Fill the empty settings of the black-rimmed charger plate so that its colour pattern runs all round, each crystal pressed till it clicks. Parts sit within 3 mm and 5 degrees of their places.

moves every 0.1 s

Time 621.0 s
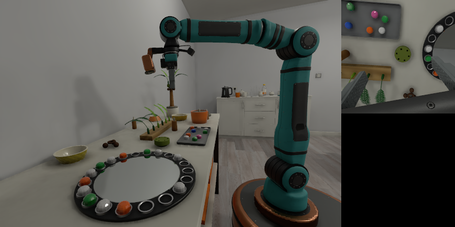C508 R503496422500600500496500400110

R501499500500500500460
R502501502500500500460
R505504505500500500460
R509511511500501500460
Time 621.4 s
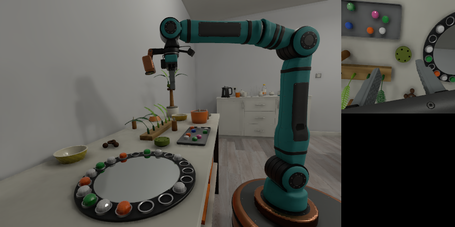C508 R504497423500600500496500400049

R514519518500502500500
R519530526
R524540532500503500500
R527549536
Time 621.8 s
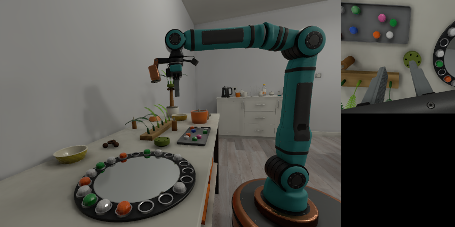C508 R509507431500600500494500400038

R528555537500503500500
R526559535500503500500
R523561532
R519558527501503500500
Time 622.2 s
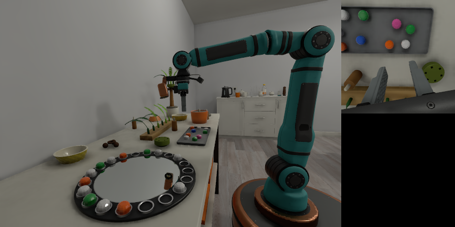C508 R517526443500600499491499400038

R516551521501503501500
R512539515
R508527509
R505516505500501500500
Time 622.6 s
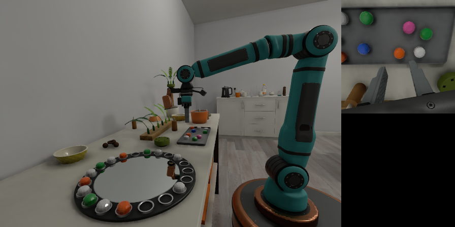C508 R521539448500600500488500401038

hold
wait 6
R501498499
hold
hold
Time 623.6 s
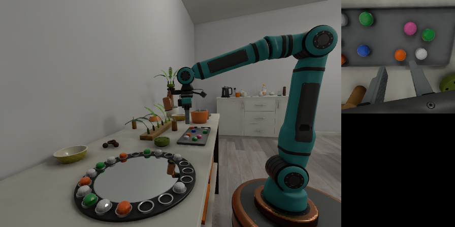C508 R521541448500600500488500401038

hold
hold
R501501499
R501505498
R501511498
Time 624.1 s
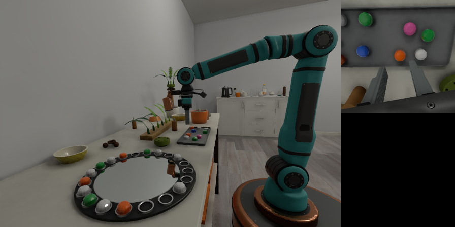C508 R521541448500600500488500401038

R501517497
R501524497
R501528497
R501529498
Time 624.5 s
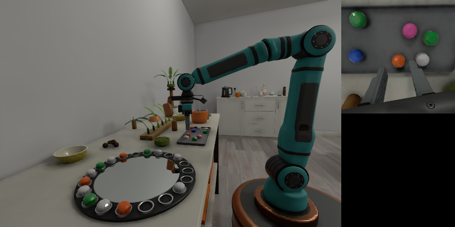C508 R521549447500600500488500401038

R501526499
R501519500
R501512500
hold
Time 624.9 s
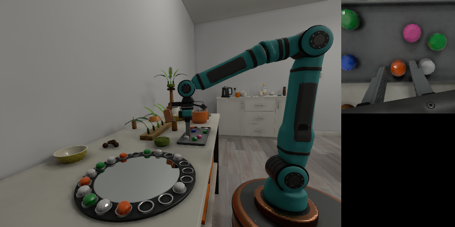C508 R521556447500600500488500401038

hold
hold
R501500500500500500462
hold
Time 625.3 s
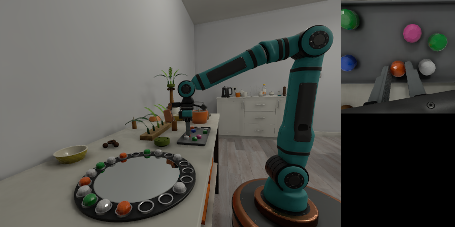C508 R521556447500600500488500401025

hold
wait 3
R500494499
R500487498
R497476490
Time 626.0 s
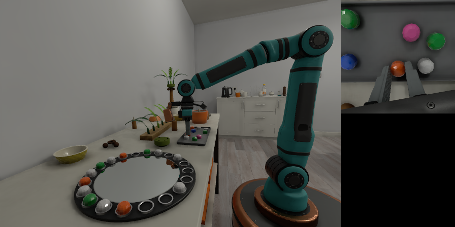C508 R521554446500600500488500401024

R492467480
R484467463
R478472449
R473482438
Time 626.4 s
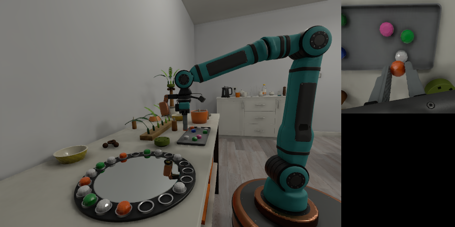C508 R516544435500600500488500401024

R471490433
R470495430
R470498430
R470501430
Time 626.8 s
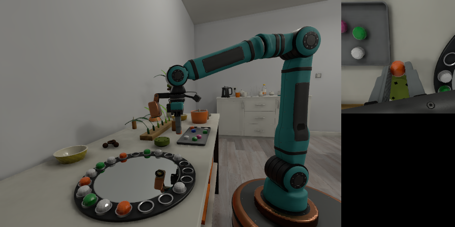C508 R506543412500600501488501401024

R471504432
R473508438
R477511446
R483513460
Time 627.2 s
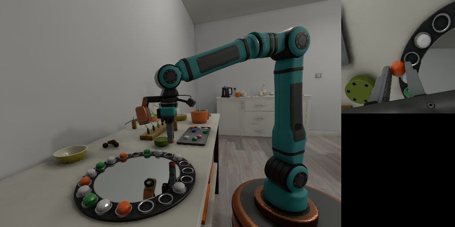C508 R498546392500600500488500401024

R490512474
R495508487
hold
hold
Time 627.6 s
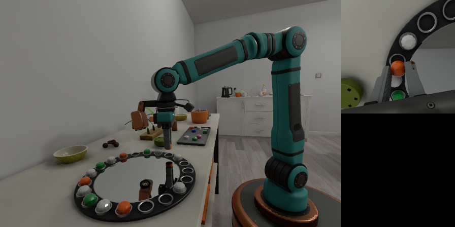C508 R496548387500600500488500401024

hold
hold
R501499501
hold
R501499502
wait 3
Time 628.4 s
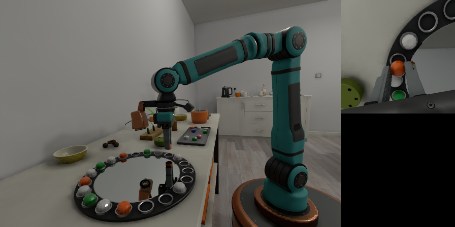C508 R496549388500600500488500401024

hold
R501505501
R501511501
R501515500
R501515500
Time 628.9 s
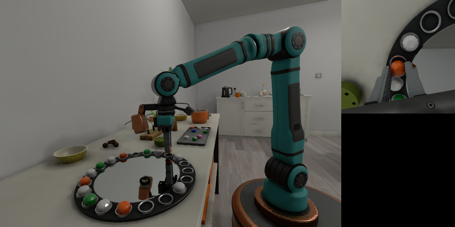C508 R496552388500600500488500401024

R502513500
R501512501
R501510501
R501508501
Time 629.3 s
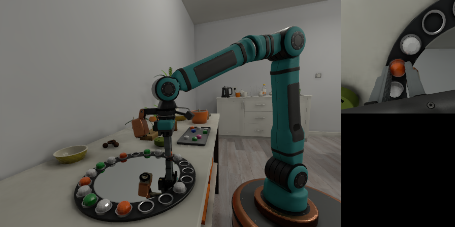C508 R496555388500600500488500401024

R501507501
hold
R501502501
R501497501
R501496501
hold
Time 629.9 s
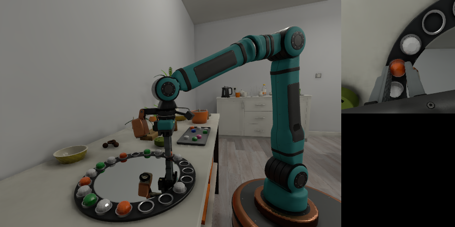C508 R496555388500600500488500401024

hold
hold
R501497501500500500512
R501498501
hold
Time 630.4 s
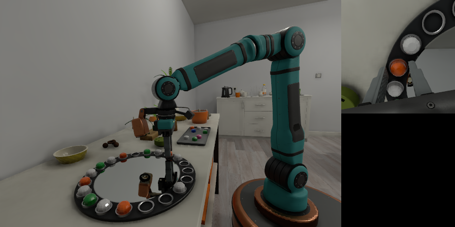C508 R496555388500600500488500401036

hold
R501499500
R501496500
R501492500
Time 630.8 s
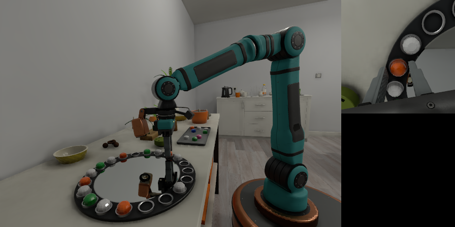C508 R496555388500600500488500401036

R502486502
R506478507500502500500
R511470515500503500500
R522469529500504500500
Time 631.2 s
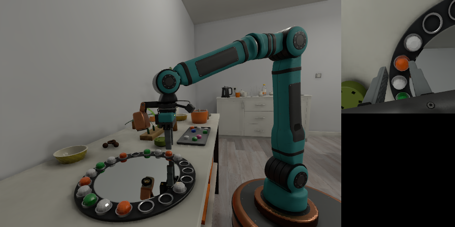C508 R498548390500600500485500401036

R532472542500503501500
R541480553500503500500
R544487558500503500500
R545494560501504500500
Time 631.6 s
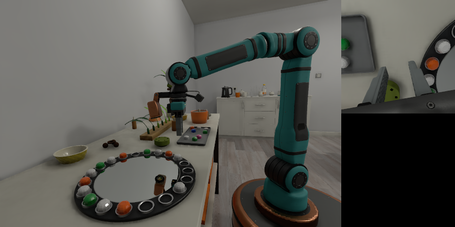C508 R510542407500600499482499402036

R546498561501504500500
R547499561501504500500
R547499561501503500500
R546500561501503500500
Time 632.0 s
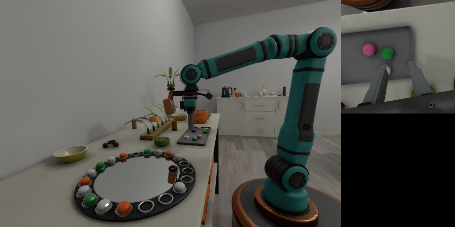C508 R524542427500600499478499402036

R546501561501504500500
R546504560
R544508557500504500500
R539513550501504499500
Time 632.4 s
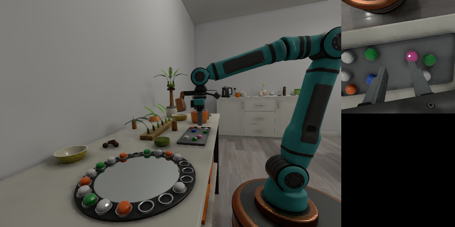C508 R538543446499600499474499404036

R531518541501504499500
R521518529
R513516518
R507509509501501500500
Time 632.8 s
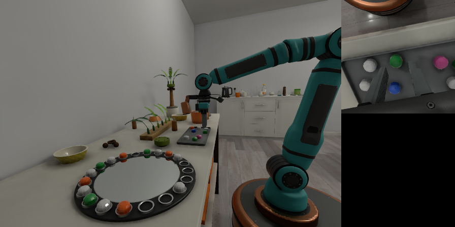C508 R545549456500600500471500404036

hold
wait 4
R501499499
hold
R500500499
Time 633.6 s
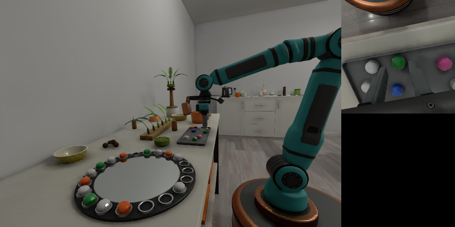C508 R545550456500600500470500405036

hold
hold
R500506500
R500512500
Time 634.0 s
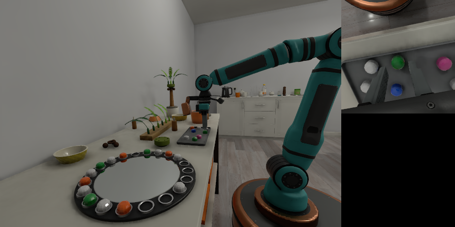C508 R545550456500600500470500405036

R500516500
R501516500
R501512500
R501508500
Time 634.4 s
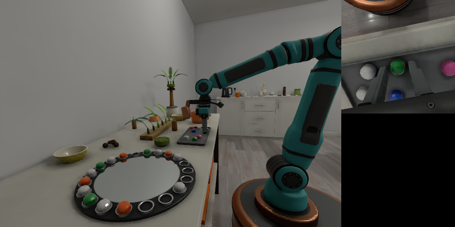C508 R545555456500600500470500405036

hold
hold
hold
R501499500500500500464
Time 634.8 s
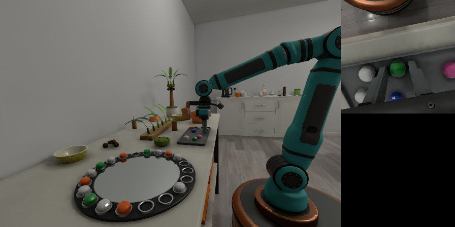C508 R545556456500600500470500405036

hold
hold
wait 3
R501495500
R500489499
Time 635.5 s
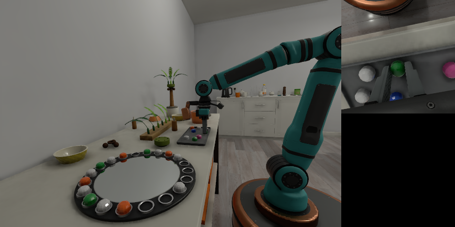C508 R545556456500600500470500405024

R498479494
R494471485
R488469470
R481472455
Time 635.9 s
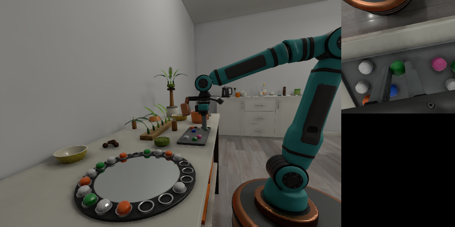C508 R543549452500600501470501405024

R476480443
R473487436
R471493433
R471496431
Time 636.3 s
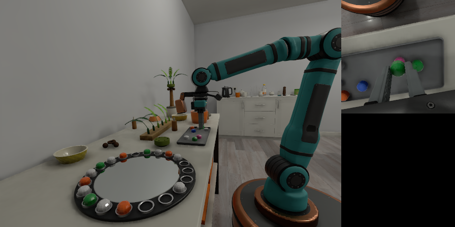C508 R535543433500600501470501405024

R471499431
R471500431
R471500431
R471500431
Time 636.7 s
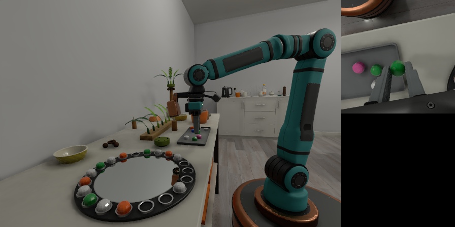C508 R526543411500600501470501404024

R471500431
R471500432
R471502433
R472505435
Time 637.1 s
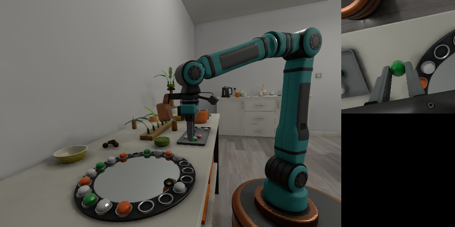C508 R517543389500600501470501404024

R475509443
R480512453
R486512468
R492511480
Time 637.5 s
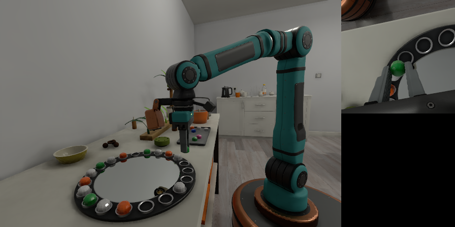C508 R510547372500600501470501404024

R496507490
hold
hold
hold
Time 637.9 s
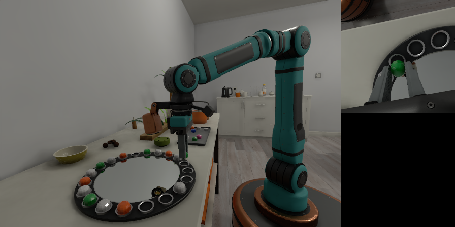C508 R509549369500600500470500405024

hold
hold
R501498501
R501498502
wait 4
R501505501
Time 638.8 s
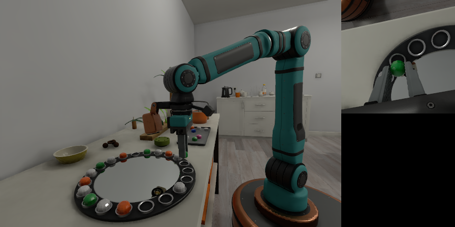C508 R509549369500600500470500405024

R502511501
R502515501
R501515501
R501513501
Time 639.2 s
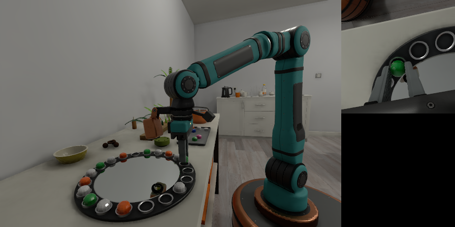C508 R509554369500600500470500405024

R501512501
R501510501
R501508501
R501508501
R501507501
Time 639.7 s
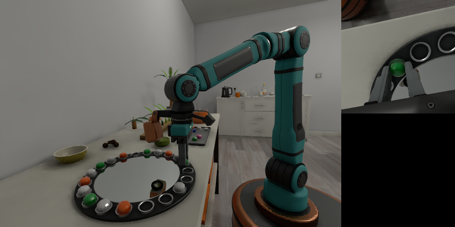C508 R509556369500600500470500405024

R501502501
R501498501
R501497501
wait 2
R501498500500500500512
R501499500
hold
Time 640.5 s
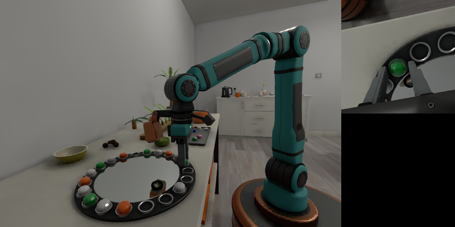C508 R509555369500600500470500405036

R501499501
R501498501
R501496501
R501492501
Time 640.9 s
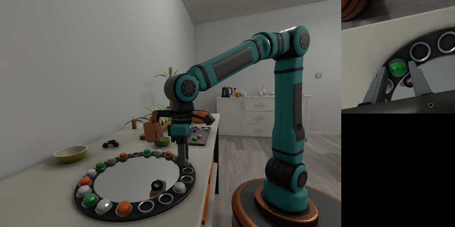C508 R509555369500600500470500405036

R501487502
R504478507
R507471515
R515468532
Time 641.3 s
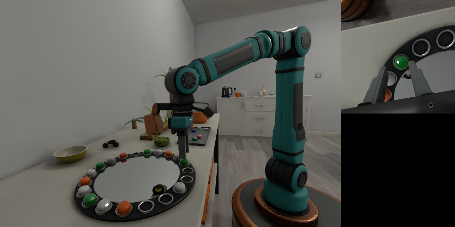C508 R510549372500600500470500404036

R521471547
R527480560
R530487566
R531493569
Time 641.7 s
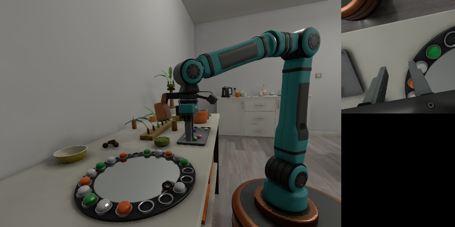C508 R517542391500600500470500405036

R531497570
R531499570
R531500570
R531499570
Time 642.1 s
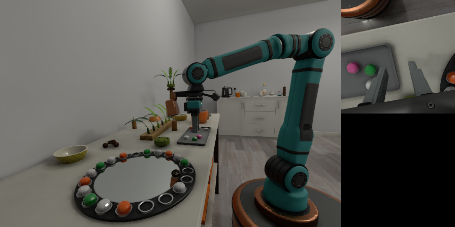C508 R527542413500600499470499405036

R531499570
R531499569
R531500570
R531500570
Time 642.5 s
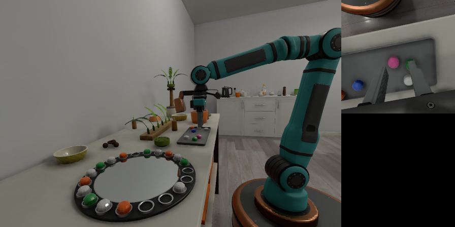C508 R536542436500600499470499405036

R531501570
R530504568
R529508565
R525513557
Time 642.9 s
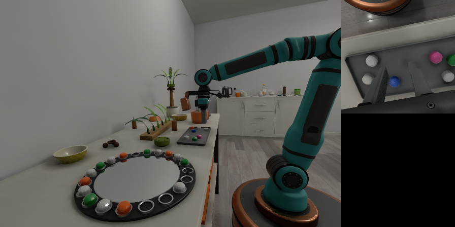C508 R545544458500600499470499405036

R521517547
R515517532
R509514520
R505509510
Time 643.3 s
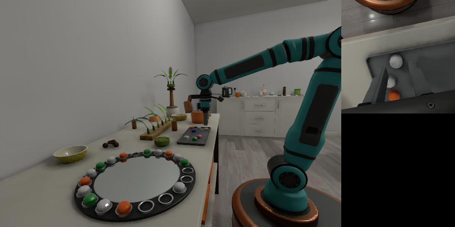C508 R549549468500600500470500405036

hold
hold
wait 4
R500499499
hold
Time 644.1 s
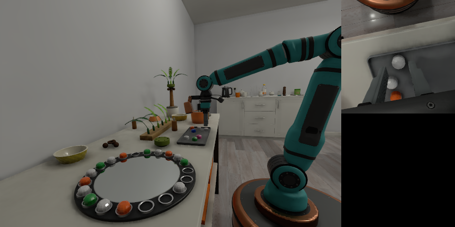C508 R549550469500600500470500405036

hold
R501499499
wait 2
R501506500
R501512500
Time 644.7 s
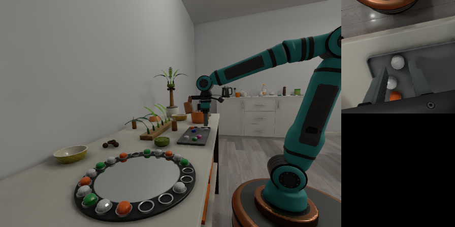C508 R549550468500600500470500405036

R501517500
R501516500
R501512500
R501508500
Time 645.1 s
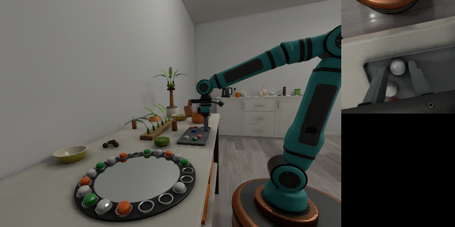C508 R549555469500600500470500405036

hold
hold
hold
R501499500500500500464
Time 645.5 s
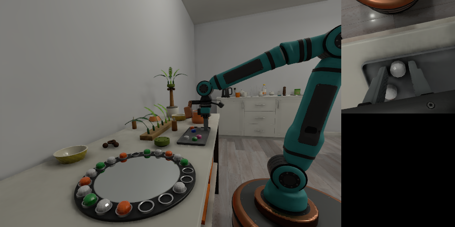C508 R549556469500600500470500405036

hold
hold
hold
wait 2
R501492499
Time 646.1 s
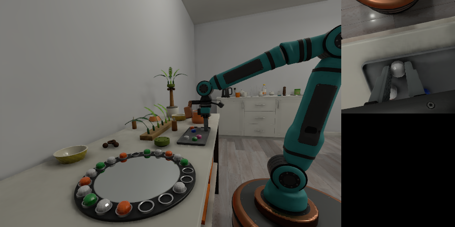C508 R549556469500600500470500405024

R500485497
R496473487
R491467473
R484468456
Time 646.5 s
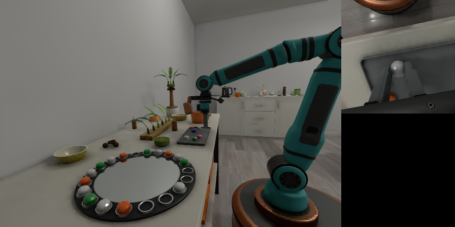C508 R548549464500600500470501405024

R479475443
R476485434
R475492430
R475496429
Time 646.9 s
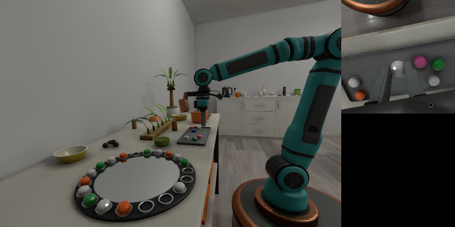C508 R540544443500600501470501404024

R475498428
R474499428
R473500428
R474500428
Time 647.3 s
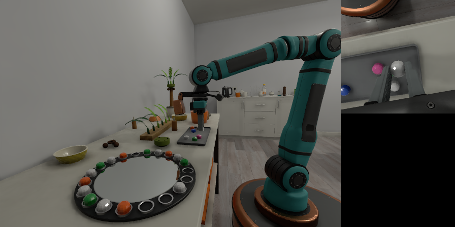C508 R532543420500600501470501404024

R474500428
R474499428
R474500428
R473500428
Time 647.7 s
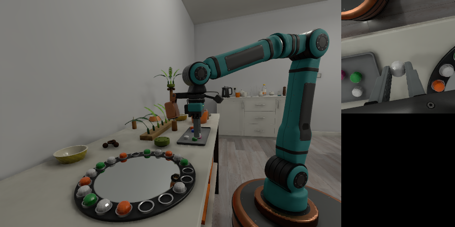C508 R524543397500600501470501404024

R474500428
R474501429
R474503430
R475507433
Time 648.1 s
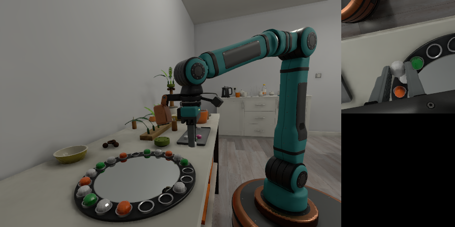C508 R516544374500600501470501404024

R478511440
R484514454
R489513470
R495509485
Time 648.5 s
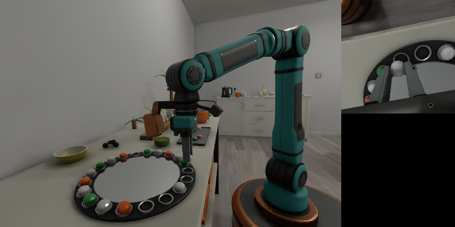C508 R511548359500600501470501404024

R498504494
hold
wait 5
R501498502
hold
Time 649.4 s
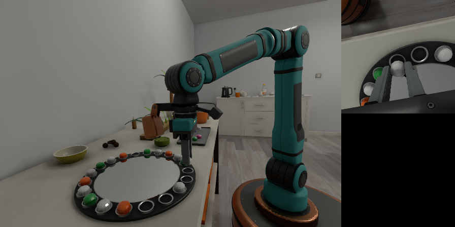C508 R510549358500600500470500404024

hold
R501505501
R501511501
R501515501
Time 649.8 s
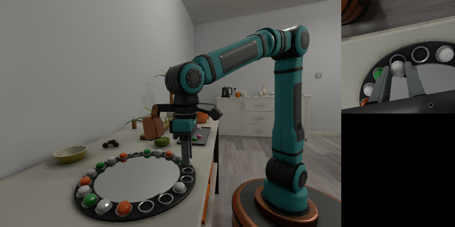C508 R510550358500600500470500405024

R501514502
R501513502
R501511501
R501510500
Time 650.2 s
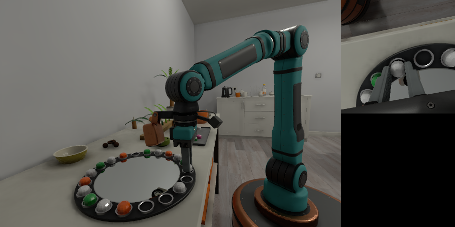C508 R510555358500600500470500405024

R501508501
R501508501
R501507501500500500500
R501502501
R501497501
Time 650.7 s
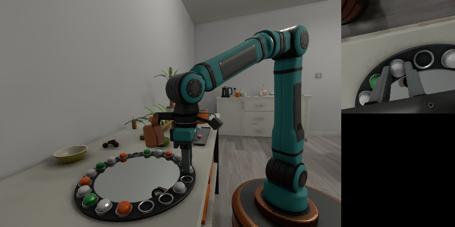C508 R510556358500600500470500404024

R501496501
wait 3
R501497501500500500514
R501498501
hold
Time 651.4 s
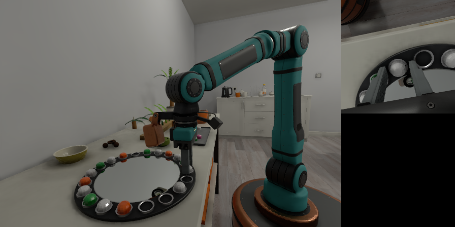C508 R510555358500600500470500404038

hold
R501499501
R501496501
R501491501
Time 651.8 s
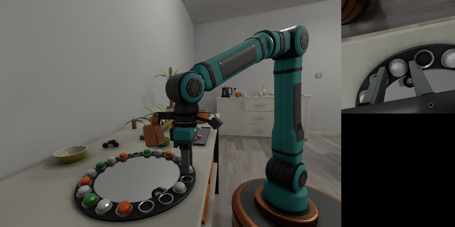C508 R510555358500600500470500404038

R501484503
R502474512
R503467525
R506468544
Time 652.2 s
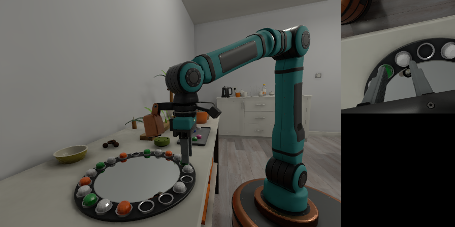C508 R511547363500600500470500405038

R508474559
R509484570
R509490574
R509495575
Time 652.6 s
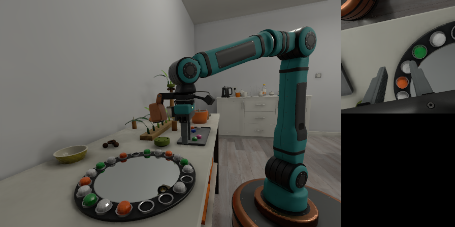C508 R513542384500600499470499405038

R510498576
R510499576
R510500576
R510502576
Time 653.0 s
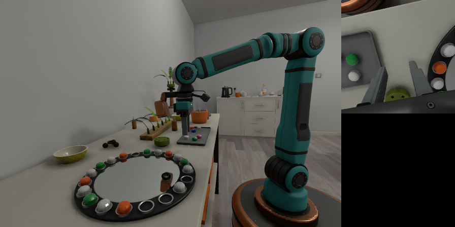C508 R515542409500600499470499405038

R509506574
R509512568
R507517559
R505518543
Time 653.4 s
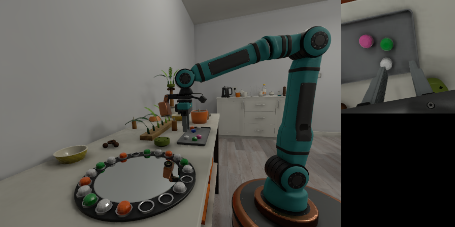C508 R517546430500600499470499405038

R504516528
R502511514
hold
hold
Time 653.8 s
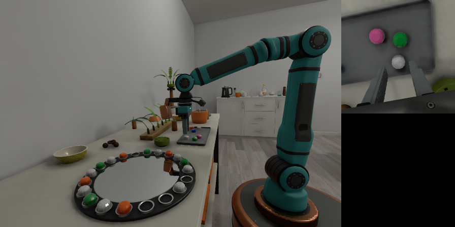C508 R517550435500600500470500404038

hold
R501499500
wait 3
R501499499
hold
hold
R501506499
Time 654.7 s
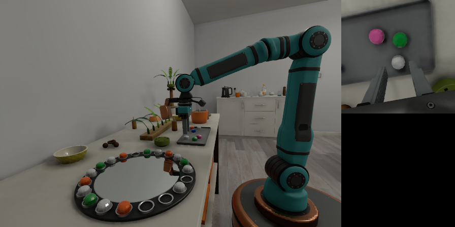C508 R517550435500600500470500404038

R501512499
R501517499
R500516500
R500512500
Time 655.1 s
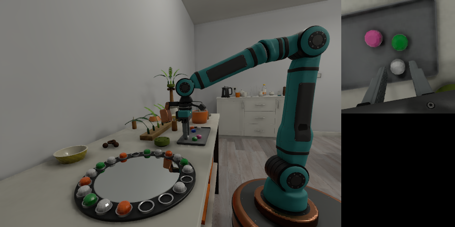C508 R517555435500600500470500404038

R501507500
R501503500
hold
hold
R501499500500500500462
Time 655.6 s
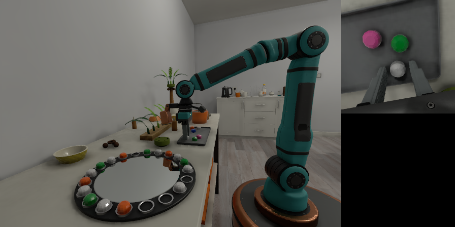C508 R517556435500600500470500404038

hold
hold
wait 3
R501492500
R499484498
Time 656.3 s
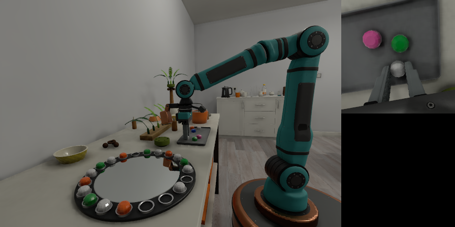C508 R517556435500600500470500404024

R491473489
R482467478
R468469464
R459475454
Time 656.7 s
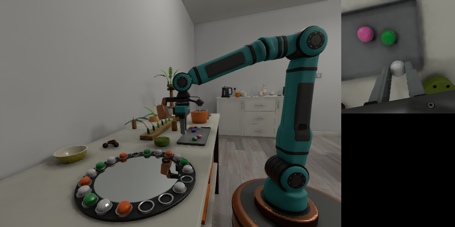C508 R513547429500600500470500405024

R451485449
R447492448
R444496451
R441498454
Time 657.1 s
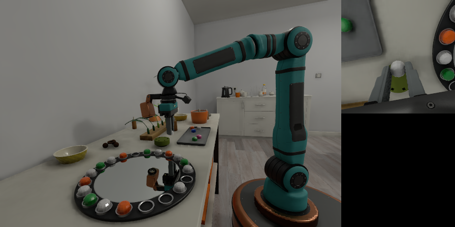C508 R496543413501600501470501404024

R438500459
R437503462
R438507467
R443511472
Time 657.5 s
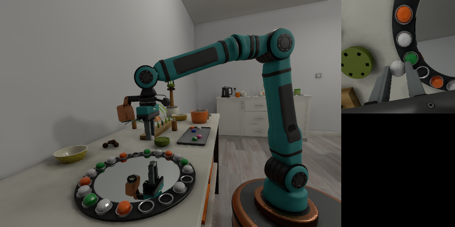C508 R476544399501600500470501405024

R456513480
R471512487
R486508494
hold
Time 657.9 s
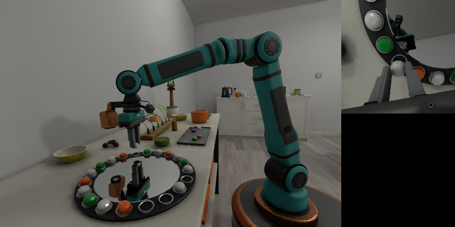C508 R464549393501600500470500404024

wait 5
R501498501
hold
hold
R501505501
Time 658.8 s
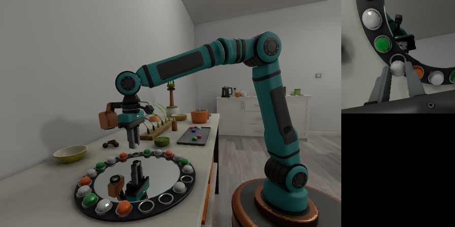C508 R464549393500600500470500404024

R500511501
R500515501
R500515501
R501513501
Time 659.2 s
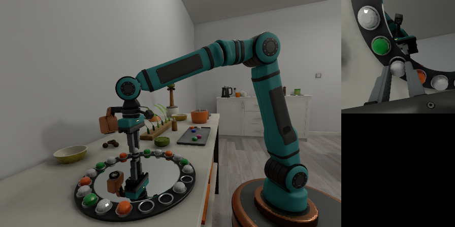C508 R464554394500600500470500404024

R501511501
R501510500
R501508500
R501508500
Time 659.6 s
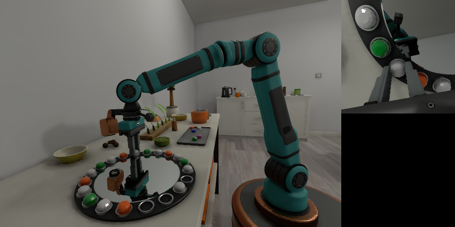C508 R464556394500600500470500404024

R501507500500500500500
R501502501
R501498501
R501497501
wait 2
R501498501500500500510
R501499501500500500509
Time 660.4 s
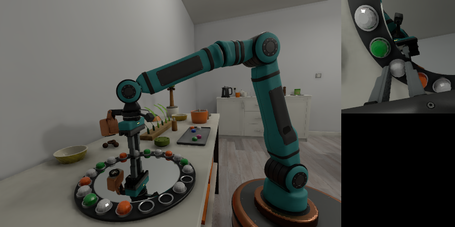C508 R464556394500600500470500404030

hold
hold
R501498500
R501495500
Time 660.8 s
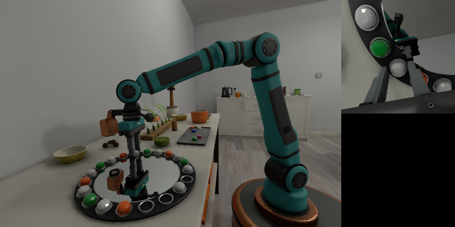C508 R464556394500600500470500405033

R501490500
R502485502
R510475507
R520468514
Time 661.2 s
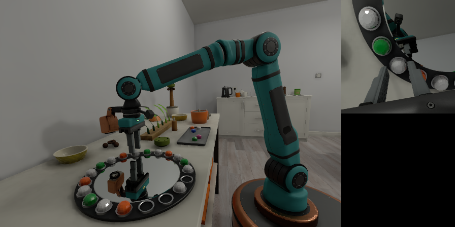C508 R464552394500600500470500404033

R536468524
R548473533
R557483540
R560489544
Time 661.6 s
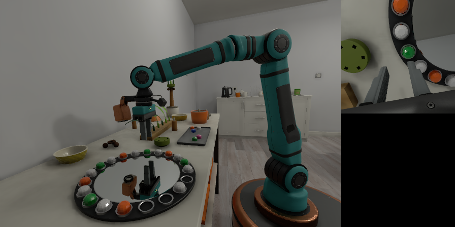C508 R477543403500600500470500404033

R560495547
R559497549
R557499551
R554499554
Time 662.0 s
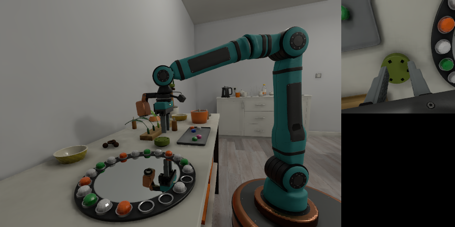C508 R496542419500600500470500404033

R551499556
R548499559
R545499561
R542499564
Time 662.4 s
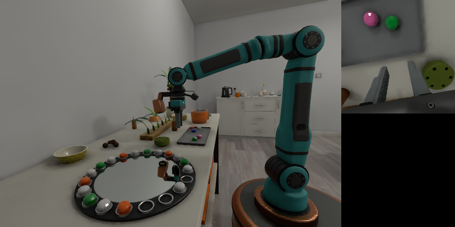C508 R511542438500600499470499405033

R539499566
R536500567
R533502568
R530506568
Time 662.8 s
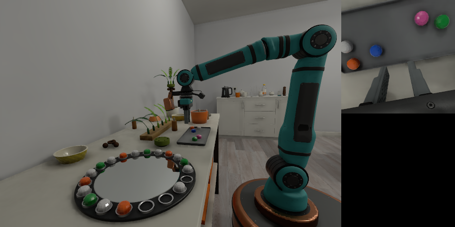C508 R523542459500600499470499405033

R526511563
R522516554
R515517539
R510515525
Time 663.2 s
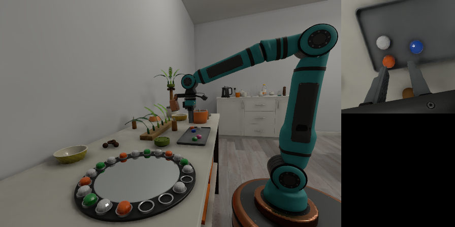C508 R530547478500600499470499405033

R505509513
hold
hold
hold
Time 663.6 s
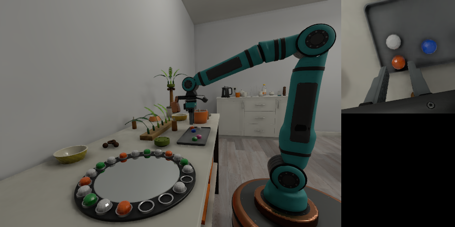C508 R531550481500600500470500404033

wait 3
R500499499
hold
hold
R501506499
R501513499
R501517499
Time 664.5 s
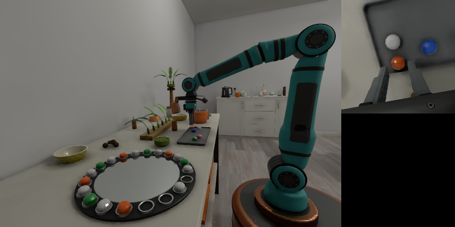C508 R531551481500600500470500405033

R500516499
R501512499
R501508499
hold
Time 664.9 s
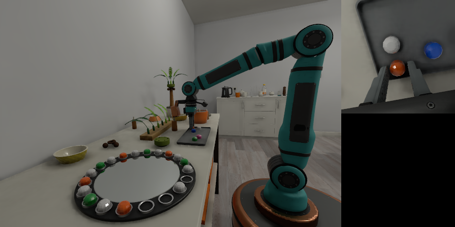C508 R531556481500600500470500405033

hold
hold
R500499500500500500467
hold
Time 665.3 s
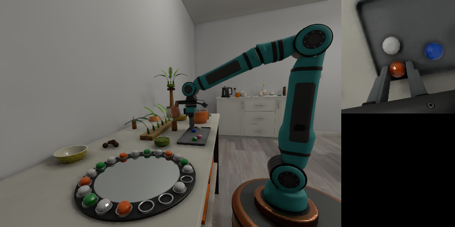C508 R531557481500600500470500404024

hold
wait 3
R501494499
R501487498
R500476491
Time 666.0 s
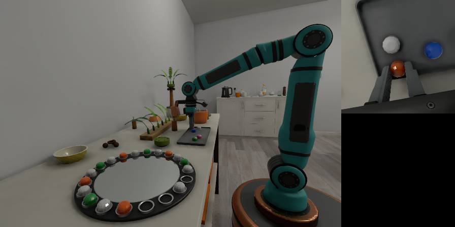C508 R530555481500600500470500405024

R498469480
R494469462
R490473446
R488481434
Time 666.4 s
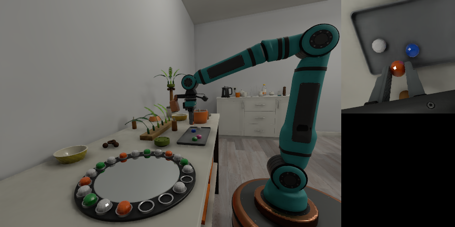C508 R529546471500600501470501405024

R487489428
R487495426
R487498425
R487499425
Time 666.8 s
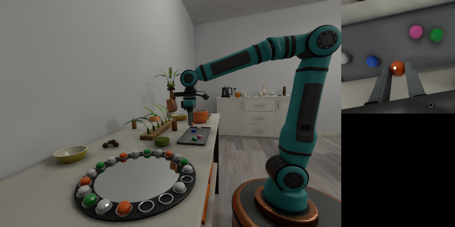C508 R525543448500600501470501404024

R487499424
R487499424
R487499424
R487500425
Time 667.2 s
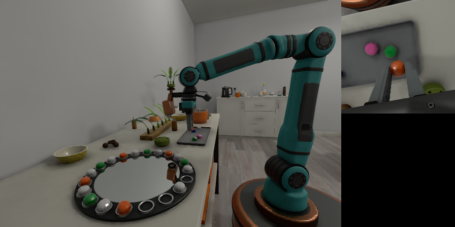C508 R521543424500600501470501404024

R487500425
R487500425
R487499425
R486499425
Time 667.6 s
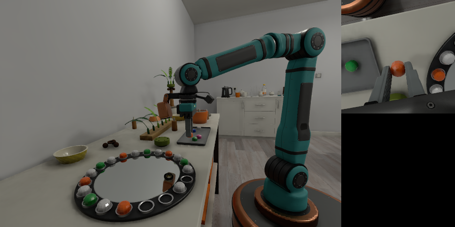C508 R517543400500600501470501404024

R486500425
R486500425
R487501425
R487502425
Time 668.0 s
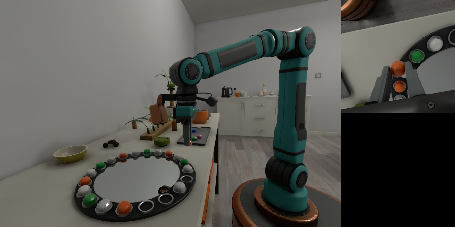C508 R513543376500600501470501404024

R487505427
R488508435
R490511445
R493513461
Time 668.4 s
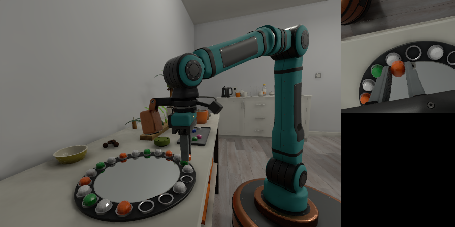C508 R509546354500600501470501404024

R496511475
R498508488
hold
hold
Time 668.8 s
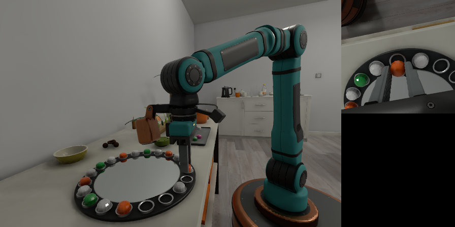C508 R508549347500600500470500404024

hold
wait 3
R501498502
hold
hold
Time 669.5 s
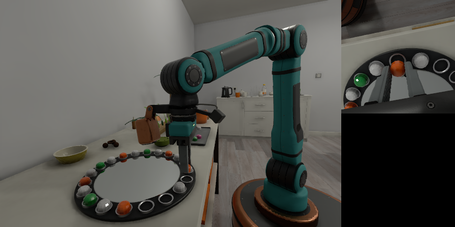C508 R508549347500600500470500405024

R501505501
R501511501
R501515501
R501515501
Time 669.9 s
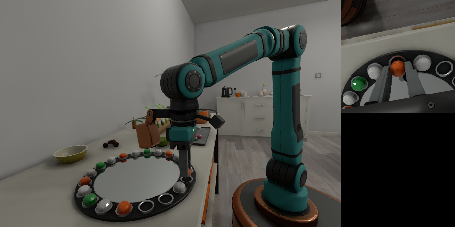C508 R508553347501600500470500404024

R501512501500500501500
R501511501
R501510501
R501509501
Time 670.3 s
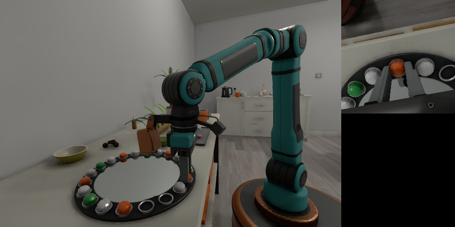C508 R508556347500600500470500404024

hold
hold
R501502501
R501497501
R501496501
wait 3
R501498501500500500514
hold
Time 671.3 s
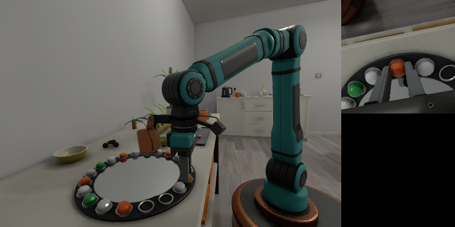C508 R508556347500600500470500405030

R501499501
hold
R500498501
R501496501
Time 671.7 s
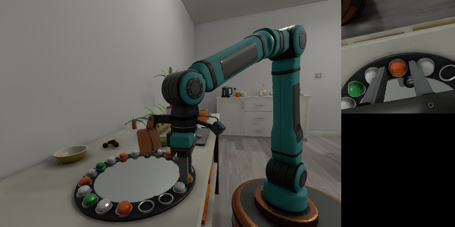C508 R508556347500600500470500405038

R501492501
R502487502500499500500
R503478508500496500500
R505470517500493500500
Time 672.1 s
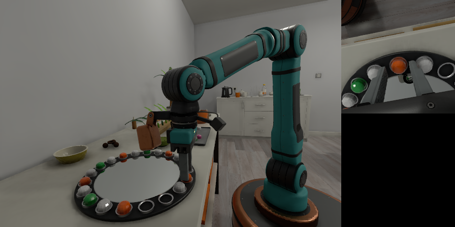C508 R508553348500600500471500404038

R509468535500491500500
R513471550500491500500
R516480564500491500500
R518487570500491500500
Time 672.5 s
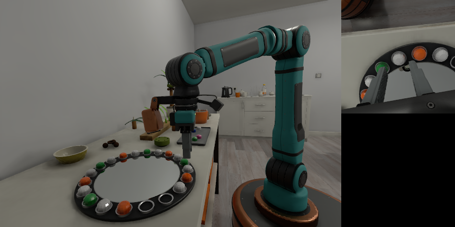C508 R511543361500600500481500402038

R519494573500491500500
R519497574500491500500
R519498574500491500500
R519499574501491500500
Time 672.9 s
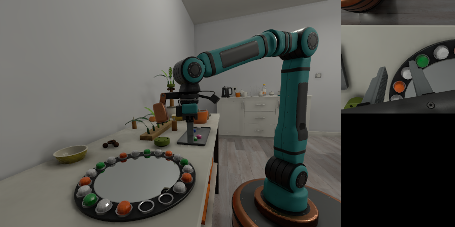C508 R516542385500600499491499400038

R519500574501491500500
R519501574501491500500
R519504573501491500500
R518507570501491500500
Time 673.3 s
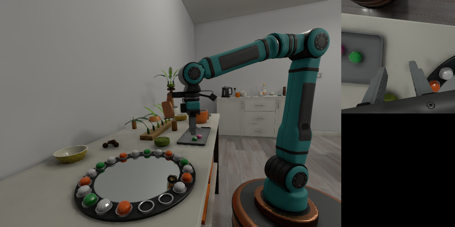C508 R522542409500600499501499400038

R516513561501491500500
R513516550501491500500
R510517535501492500500
R506514522
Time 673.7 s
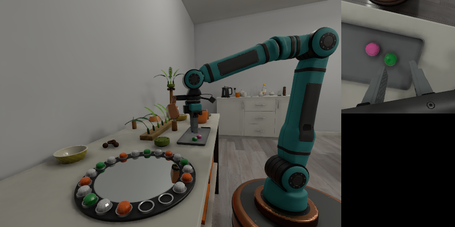C508 R526547426500600499511499401038

R503509511
hold
R501501501
hold
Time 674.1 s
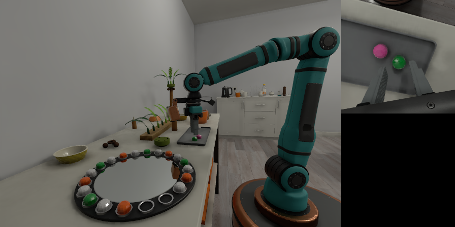C508 R526550429500600500513500401038

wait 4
R501499499
hold
hold
hold
R501506500
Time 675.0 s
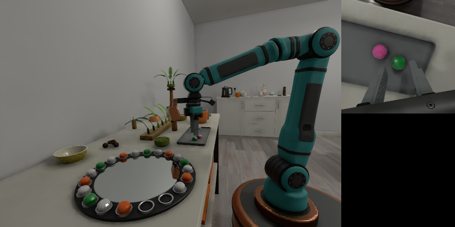C508 R527550429500600500513500401038

R500512499
R500517499
R500516500
R501512500
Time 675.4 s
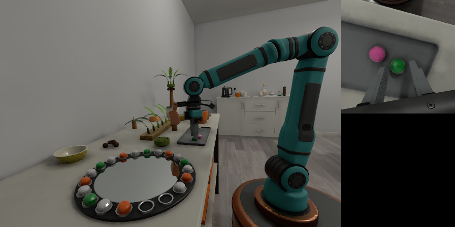C508 R526554429500600500513500401038

R501507500
hold
hold
hold
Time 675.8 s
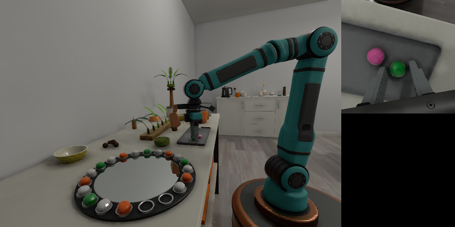C508 R526556429500600500513500401038

R501499500500499500462
hold
hold
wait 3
R501493500
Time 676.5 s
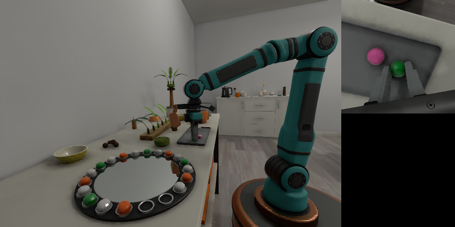C508 R526556429500600500514500401024

R500485498
R497473488
R492466474
R486468457
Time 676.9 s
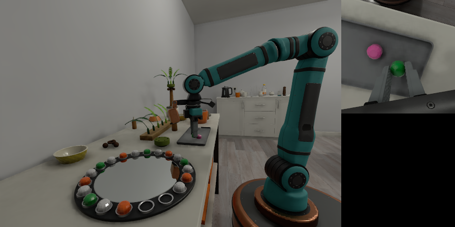C508 R526550426500600500514500401024

R481475443
R478485434
R476491429
R476496428
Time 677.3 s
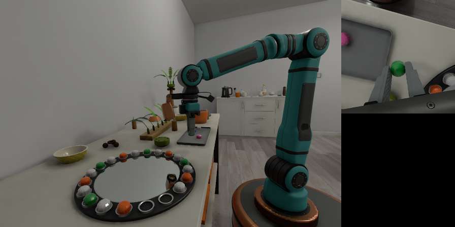C508 R519544406500600501514501401024

R477498428
R477499428
R477500428
R476500428
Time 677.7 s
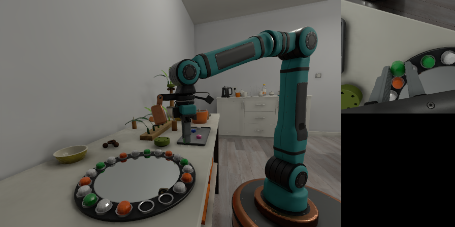C508 R512543383500600501514501401024

R476500428
R476500428
R476500428
R476501428
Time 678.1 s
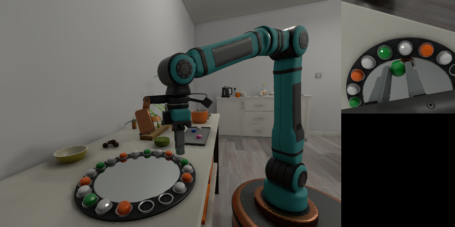C508 R504543359500600501514501401024

R476503429
R478507434
R480511441
R485512456
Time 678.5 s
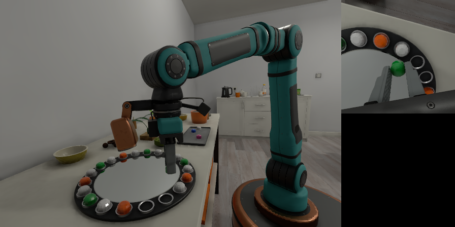C508 R497545337501600501514501401024

R490512471
R496508485
hold
hold
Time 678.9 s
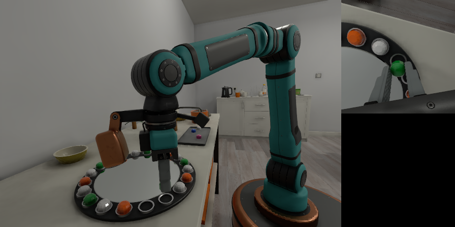C508 R495549329500600500514500401024

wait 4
R501498502
hold
hold
R501504501
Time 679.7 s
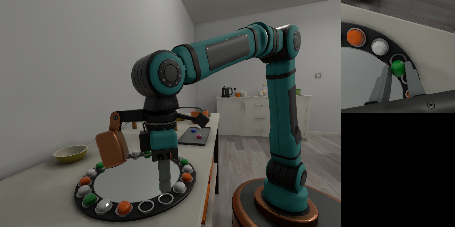C508 R495549330500600500514500401024

R501510501
R501514501
R501514501
R501513501
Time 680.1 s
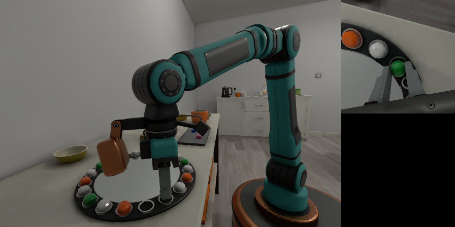C508 R495554330500600500514500401024

R501512501
R501510501
R501508501
R501507501
R501506501
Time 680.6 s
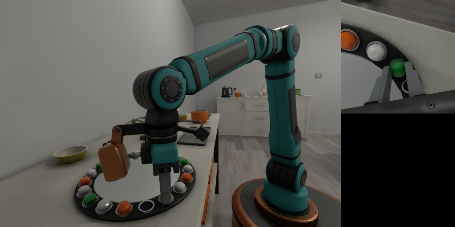C508 R495556330500600500514500401024

R501502501
R501497502
R501496502
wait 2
R501497501500500501514
R501498501
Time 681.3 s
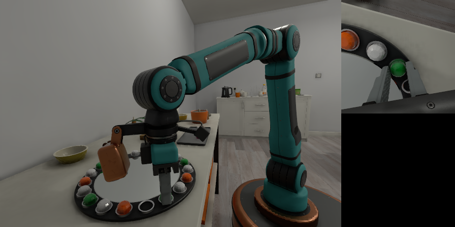C508 R495556330500600500514500401037

hold
hold
R501498501
R501496501
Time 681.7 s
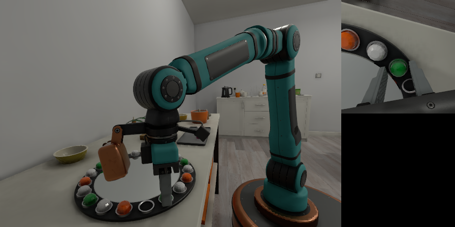C508 R495555330500600500514500401038

R501492501
R501487502
R503478508500498500500
R506470516500496500500
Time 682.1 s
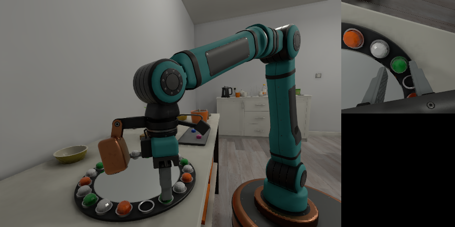C508 R495551331500600500515500401038

R511468533500494500500
R517472548500493500500
R521480561500493500500
R524487568500494500500
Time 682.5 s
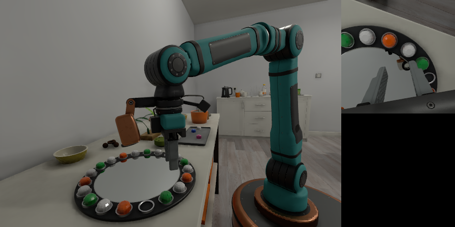C508 R500543346500600500522500403038

R524493571500494500500
R524496572500494500500
R525498572500493500500
R525499572501493500500
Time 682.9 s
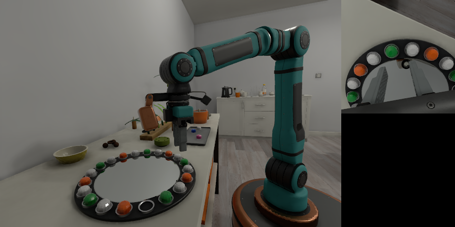C508 R507542369500600499529499404038

R525499572501494500500
R525499572501494500500
R524499572500494500500
R524499572500493500500
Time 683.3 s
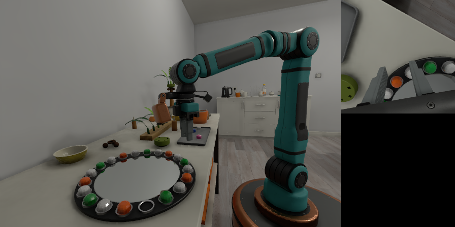C508 R514542392500600499536499407038

R524499572501494500500
R525499572501494500500
R525499572501494500500
R525499572501493500500
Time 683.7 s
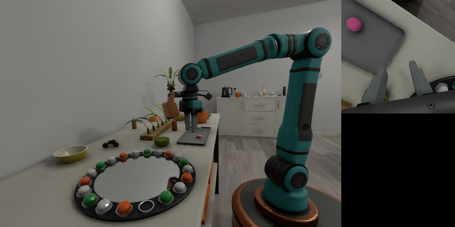C508 R521542415500600499542499409038

R524499572501493500500
R524498572501493500500
R524498572501494500500
R524499572501494500500
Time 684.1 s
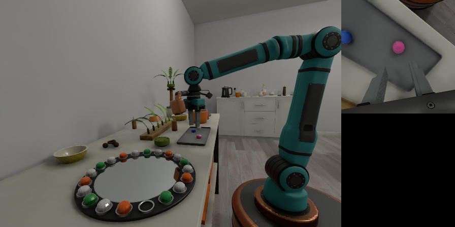C508 R528542439500600499549499413038

R524499572501494500500
R524501572501494500500
R524504571501493500500
R523508568502493500500
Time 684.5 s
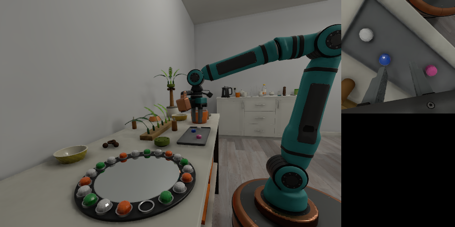C508 R536543462499600499555499417038

R520513559502493499500
R516516548502494499500
R511516533501495499500
R506513521
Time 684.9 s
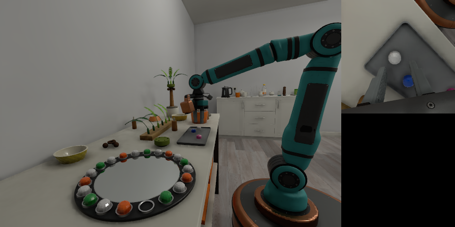C508 R540548477500600499561500420038

R503508510
hold
hold
hold
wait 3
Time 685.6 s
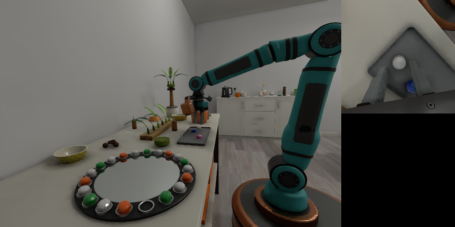C508 R541550479500600500561500421038

R500500498
hold
hold
R501499500
hold
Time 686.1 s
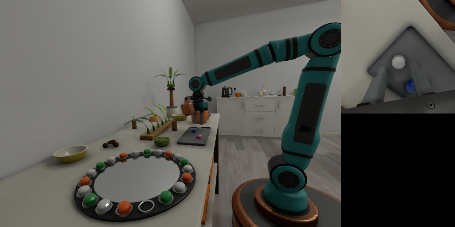C508 R540550478500600500561500421038

hold
R501505499
R501512499
R502517499
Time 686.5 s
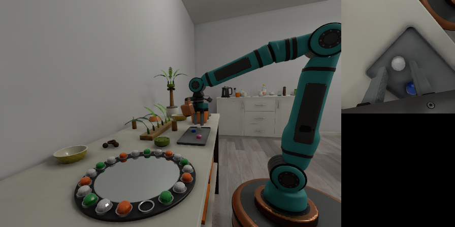C508 R540552478500600500561500421038

R501516500
R501512500
R501507500
R501503499
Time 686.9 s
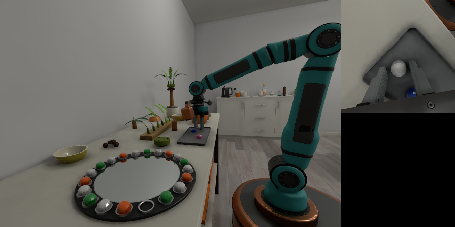C508 R541556478500600500561500421038

R501501499
hold
R501499500500500500462
hold
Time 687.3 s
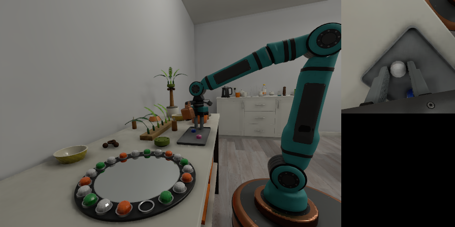C508 R541556478500600500561500421025

hold
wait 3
R500493499
R500486498
R497475489
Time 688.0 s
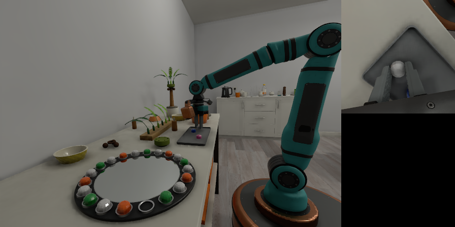C508 R541554478500600500561500421024

R492468478
R486468460
R480473446
R476483435
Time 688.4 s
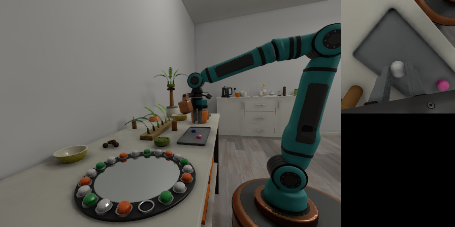C508 R536545465500600501561500421024

R474490431
R473496429
R474498429
R474499428
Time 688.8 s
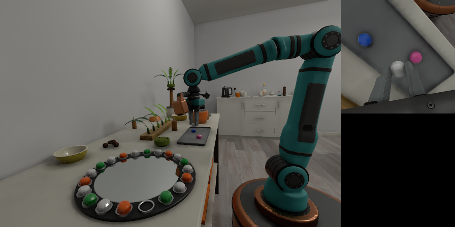C508 R528543443501600501561500421024

R474499428
R473500428
R473500429
R473500429
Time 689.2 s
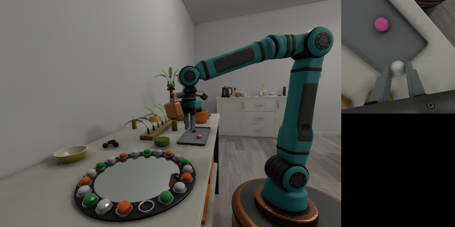C508 R519543420500600501561500421024

R473499429
R473500428
R473500428
R473500428
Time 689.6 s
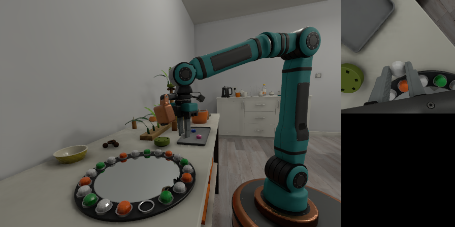C508 R511543396500600501561500421024

R473500429
R473499429
R474500429
R474499429
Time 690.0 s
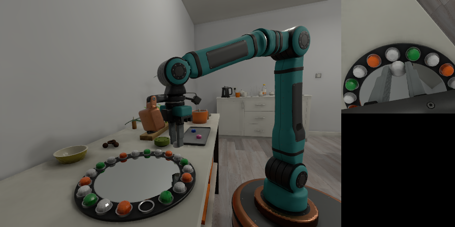C508 R503543373500600501561500421024

R474500429
R473500429
R473500429
R473502429
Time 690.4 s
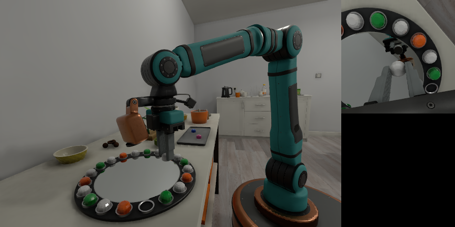C508 R494543350501600501561500421024

R473503431
R476508437
R479511445
R485513460
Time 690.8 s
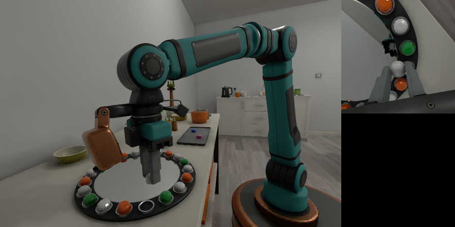C508 R487546329501600500561500421024

R490511474
R496507487
hold
hold
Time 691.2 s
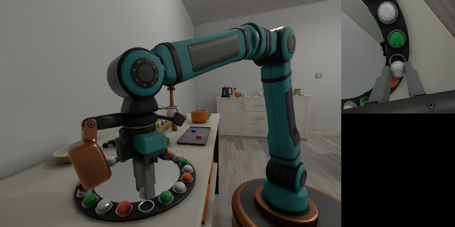C508 R485549324500600500561500421024

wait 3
R501498502
hold
hold
R501504502
R500511502
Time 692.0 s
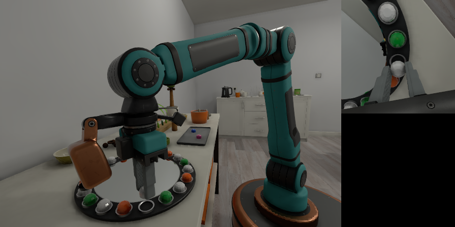C508 R485549325500600500561500421024

R500515502
R501515502
R501512501
R501511501
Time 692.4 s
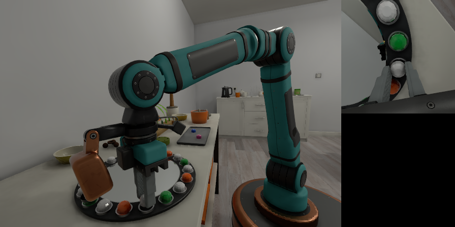C508 R485554325500600500561500421024

R501510500
R501509501
hold
hold
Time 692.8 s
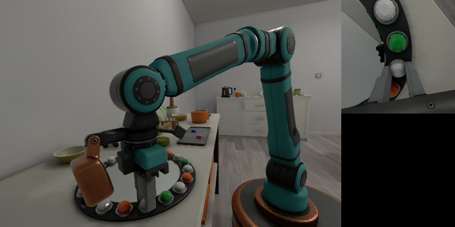C508 R485556325500600500561500421024

R501501502
R501497502
R501496502
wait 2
R501497502500500500514
R501498502
hold
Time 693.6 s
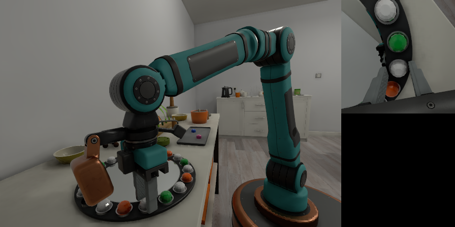C508 R485555325500600500561500421038

hold
R501498500
R501495500
R501491500
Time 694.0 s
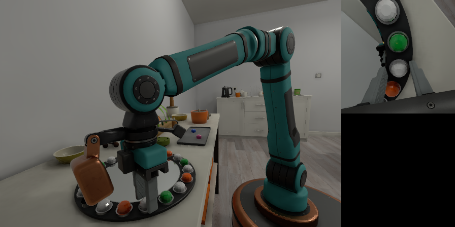C508 R485555325500600500561500421038

R501485501
R503473502
R505459503500500501540
R510445506500500501540
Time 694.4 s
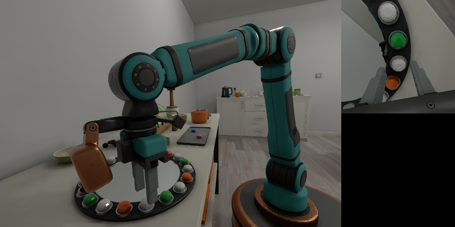C508 R485549325500600500561500421053

R516438510500500500527
R522441514
R526451516
R524466514
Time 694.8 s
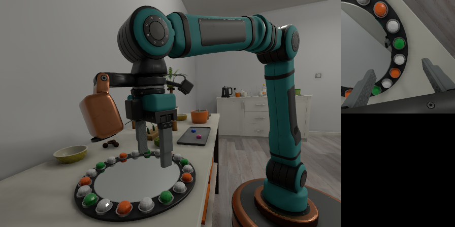C508 R491530329500600500561500421080

R519479511
R511489506
hold
hold
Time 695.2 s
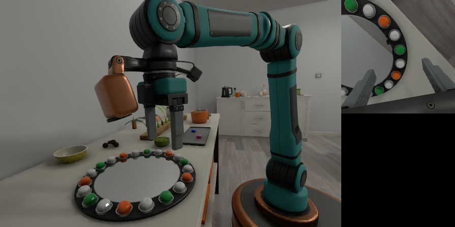C508 R496525331500600500561500421080

hold
hold
hold
hold
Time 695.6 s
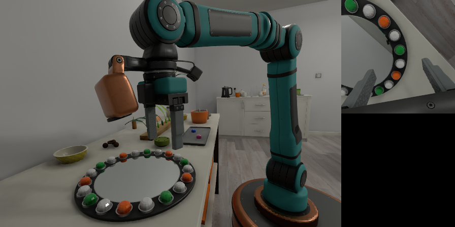C508 R496525331500600500561500421080

hold
hold
hold
hold
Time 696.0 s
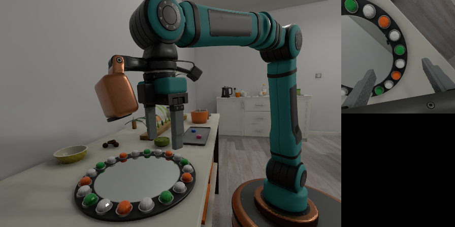C508 R496525331500600500561500421080

done
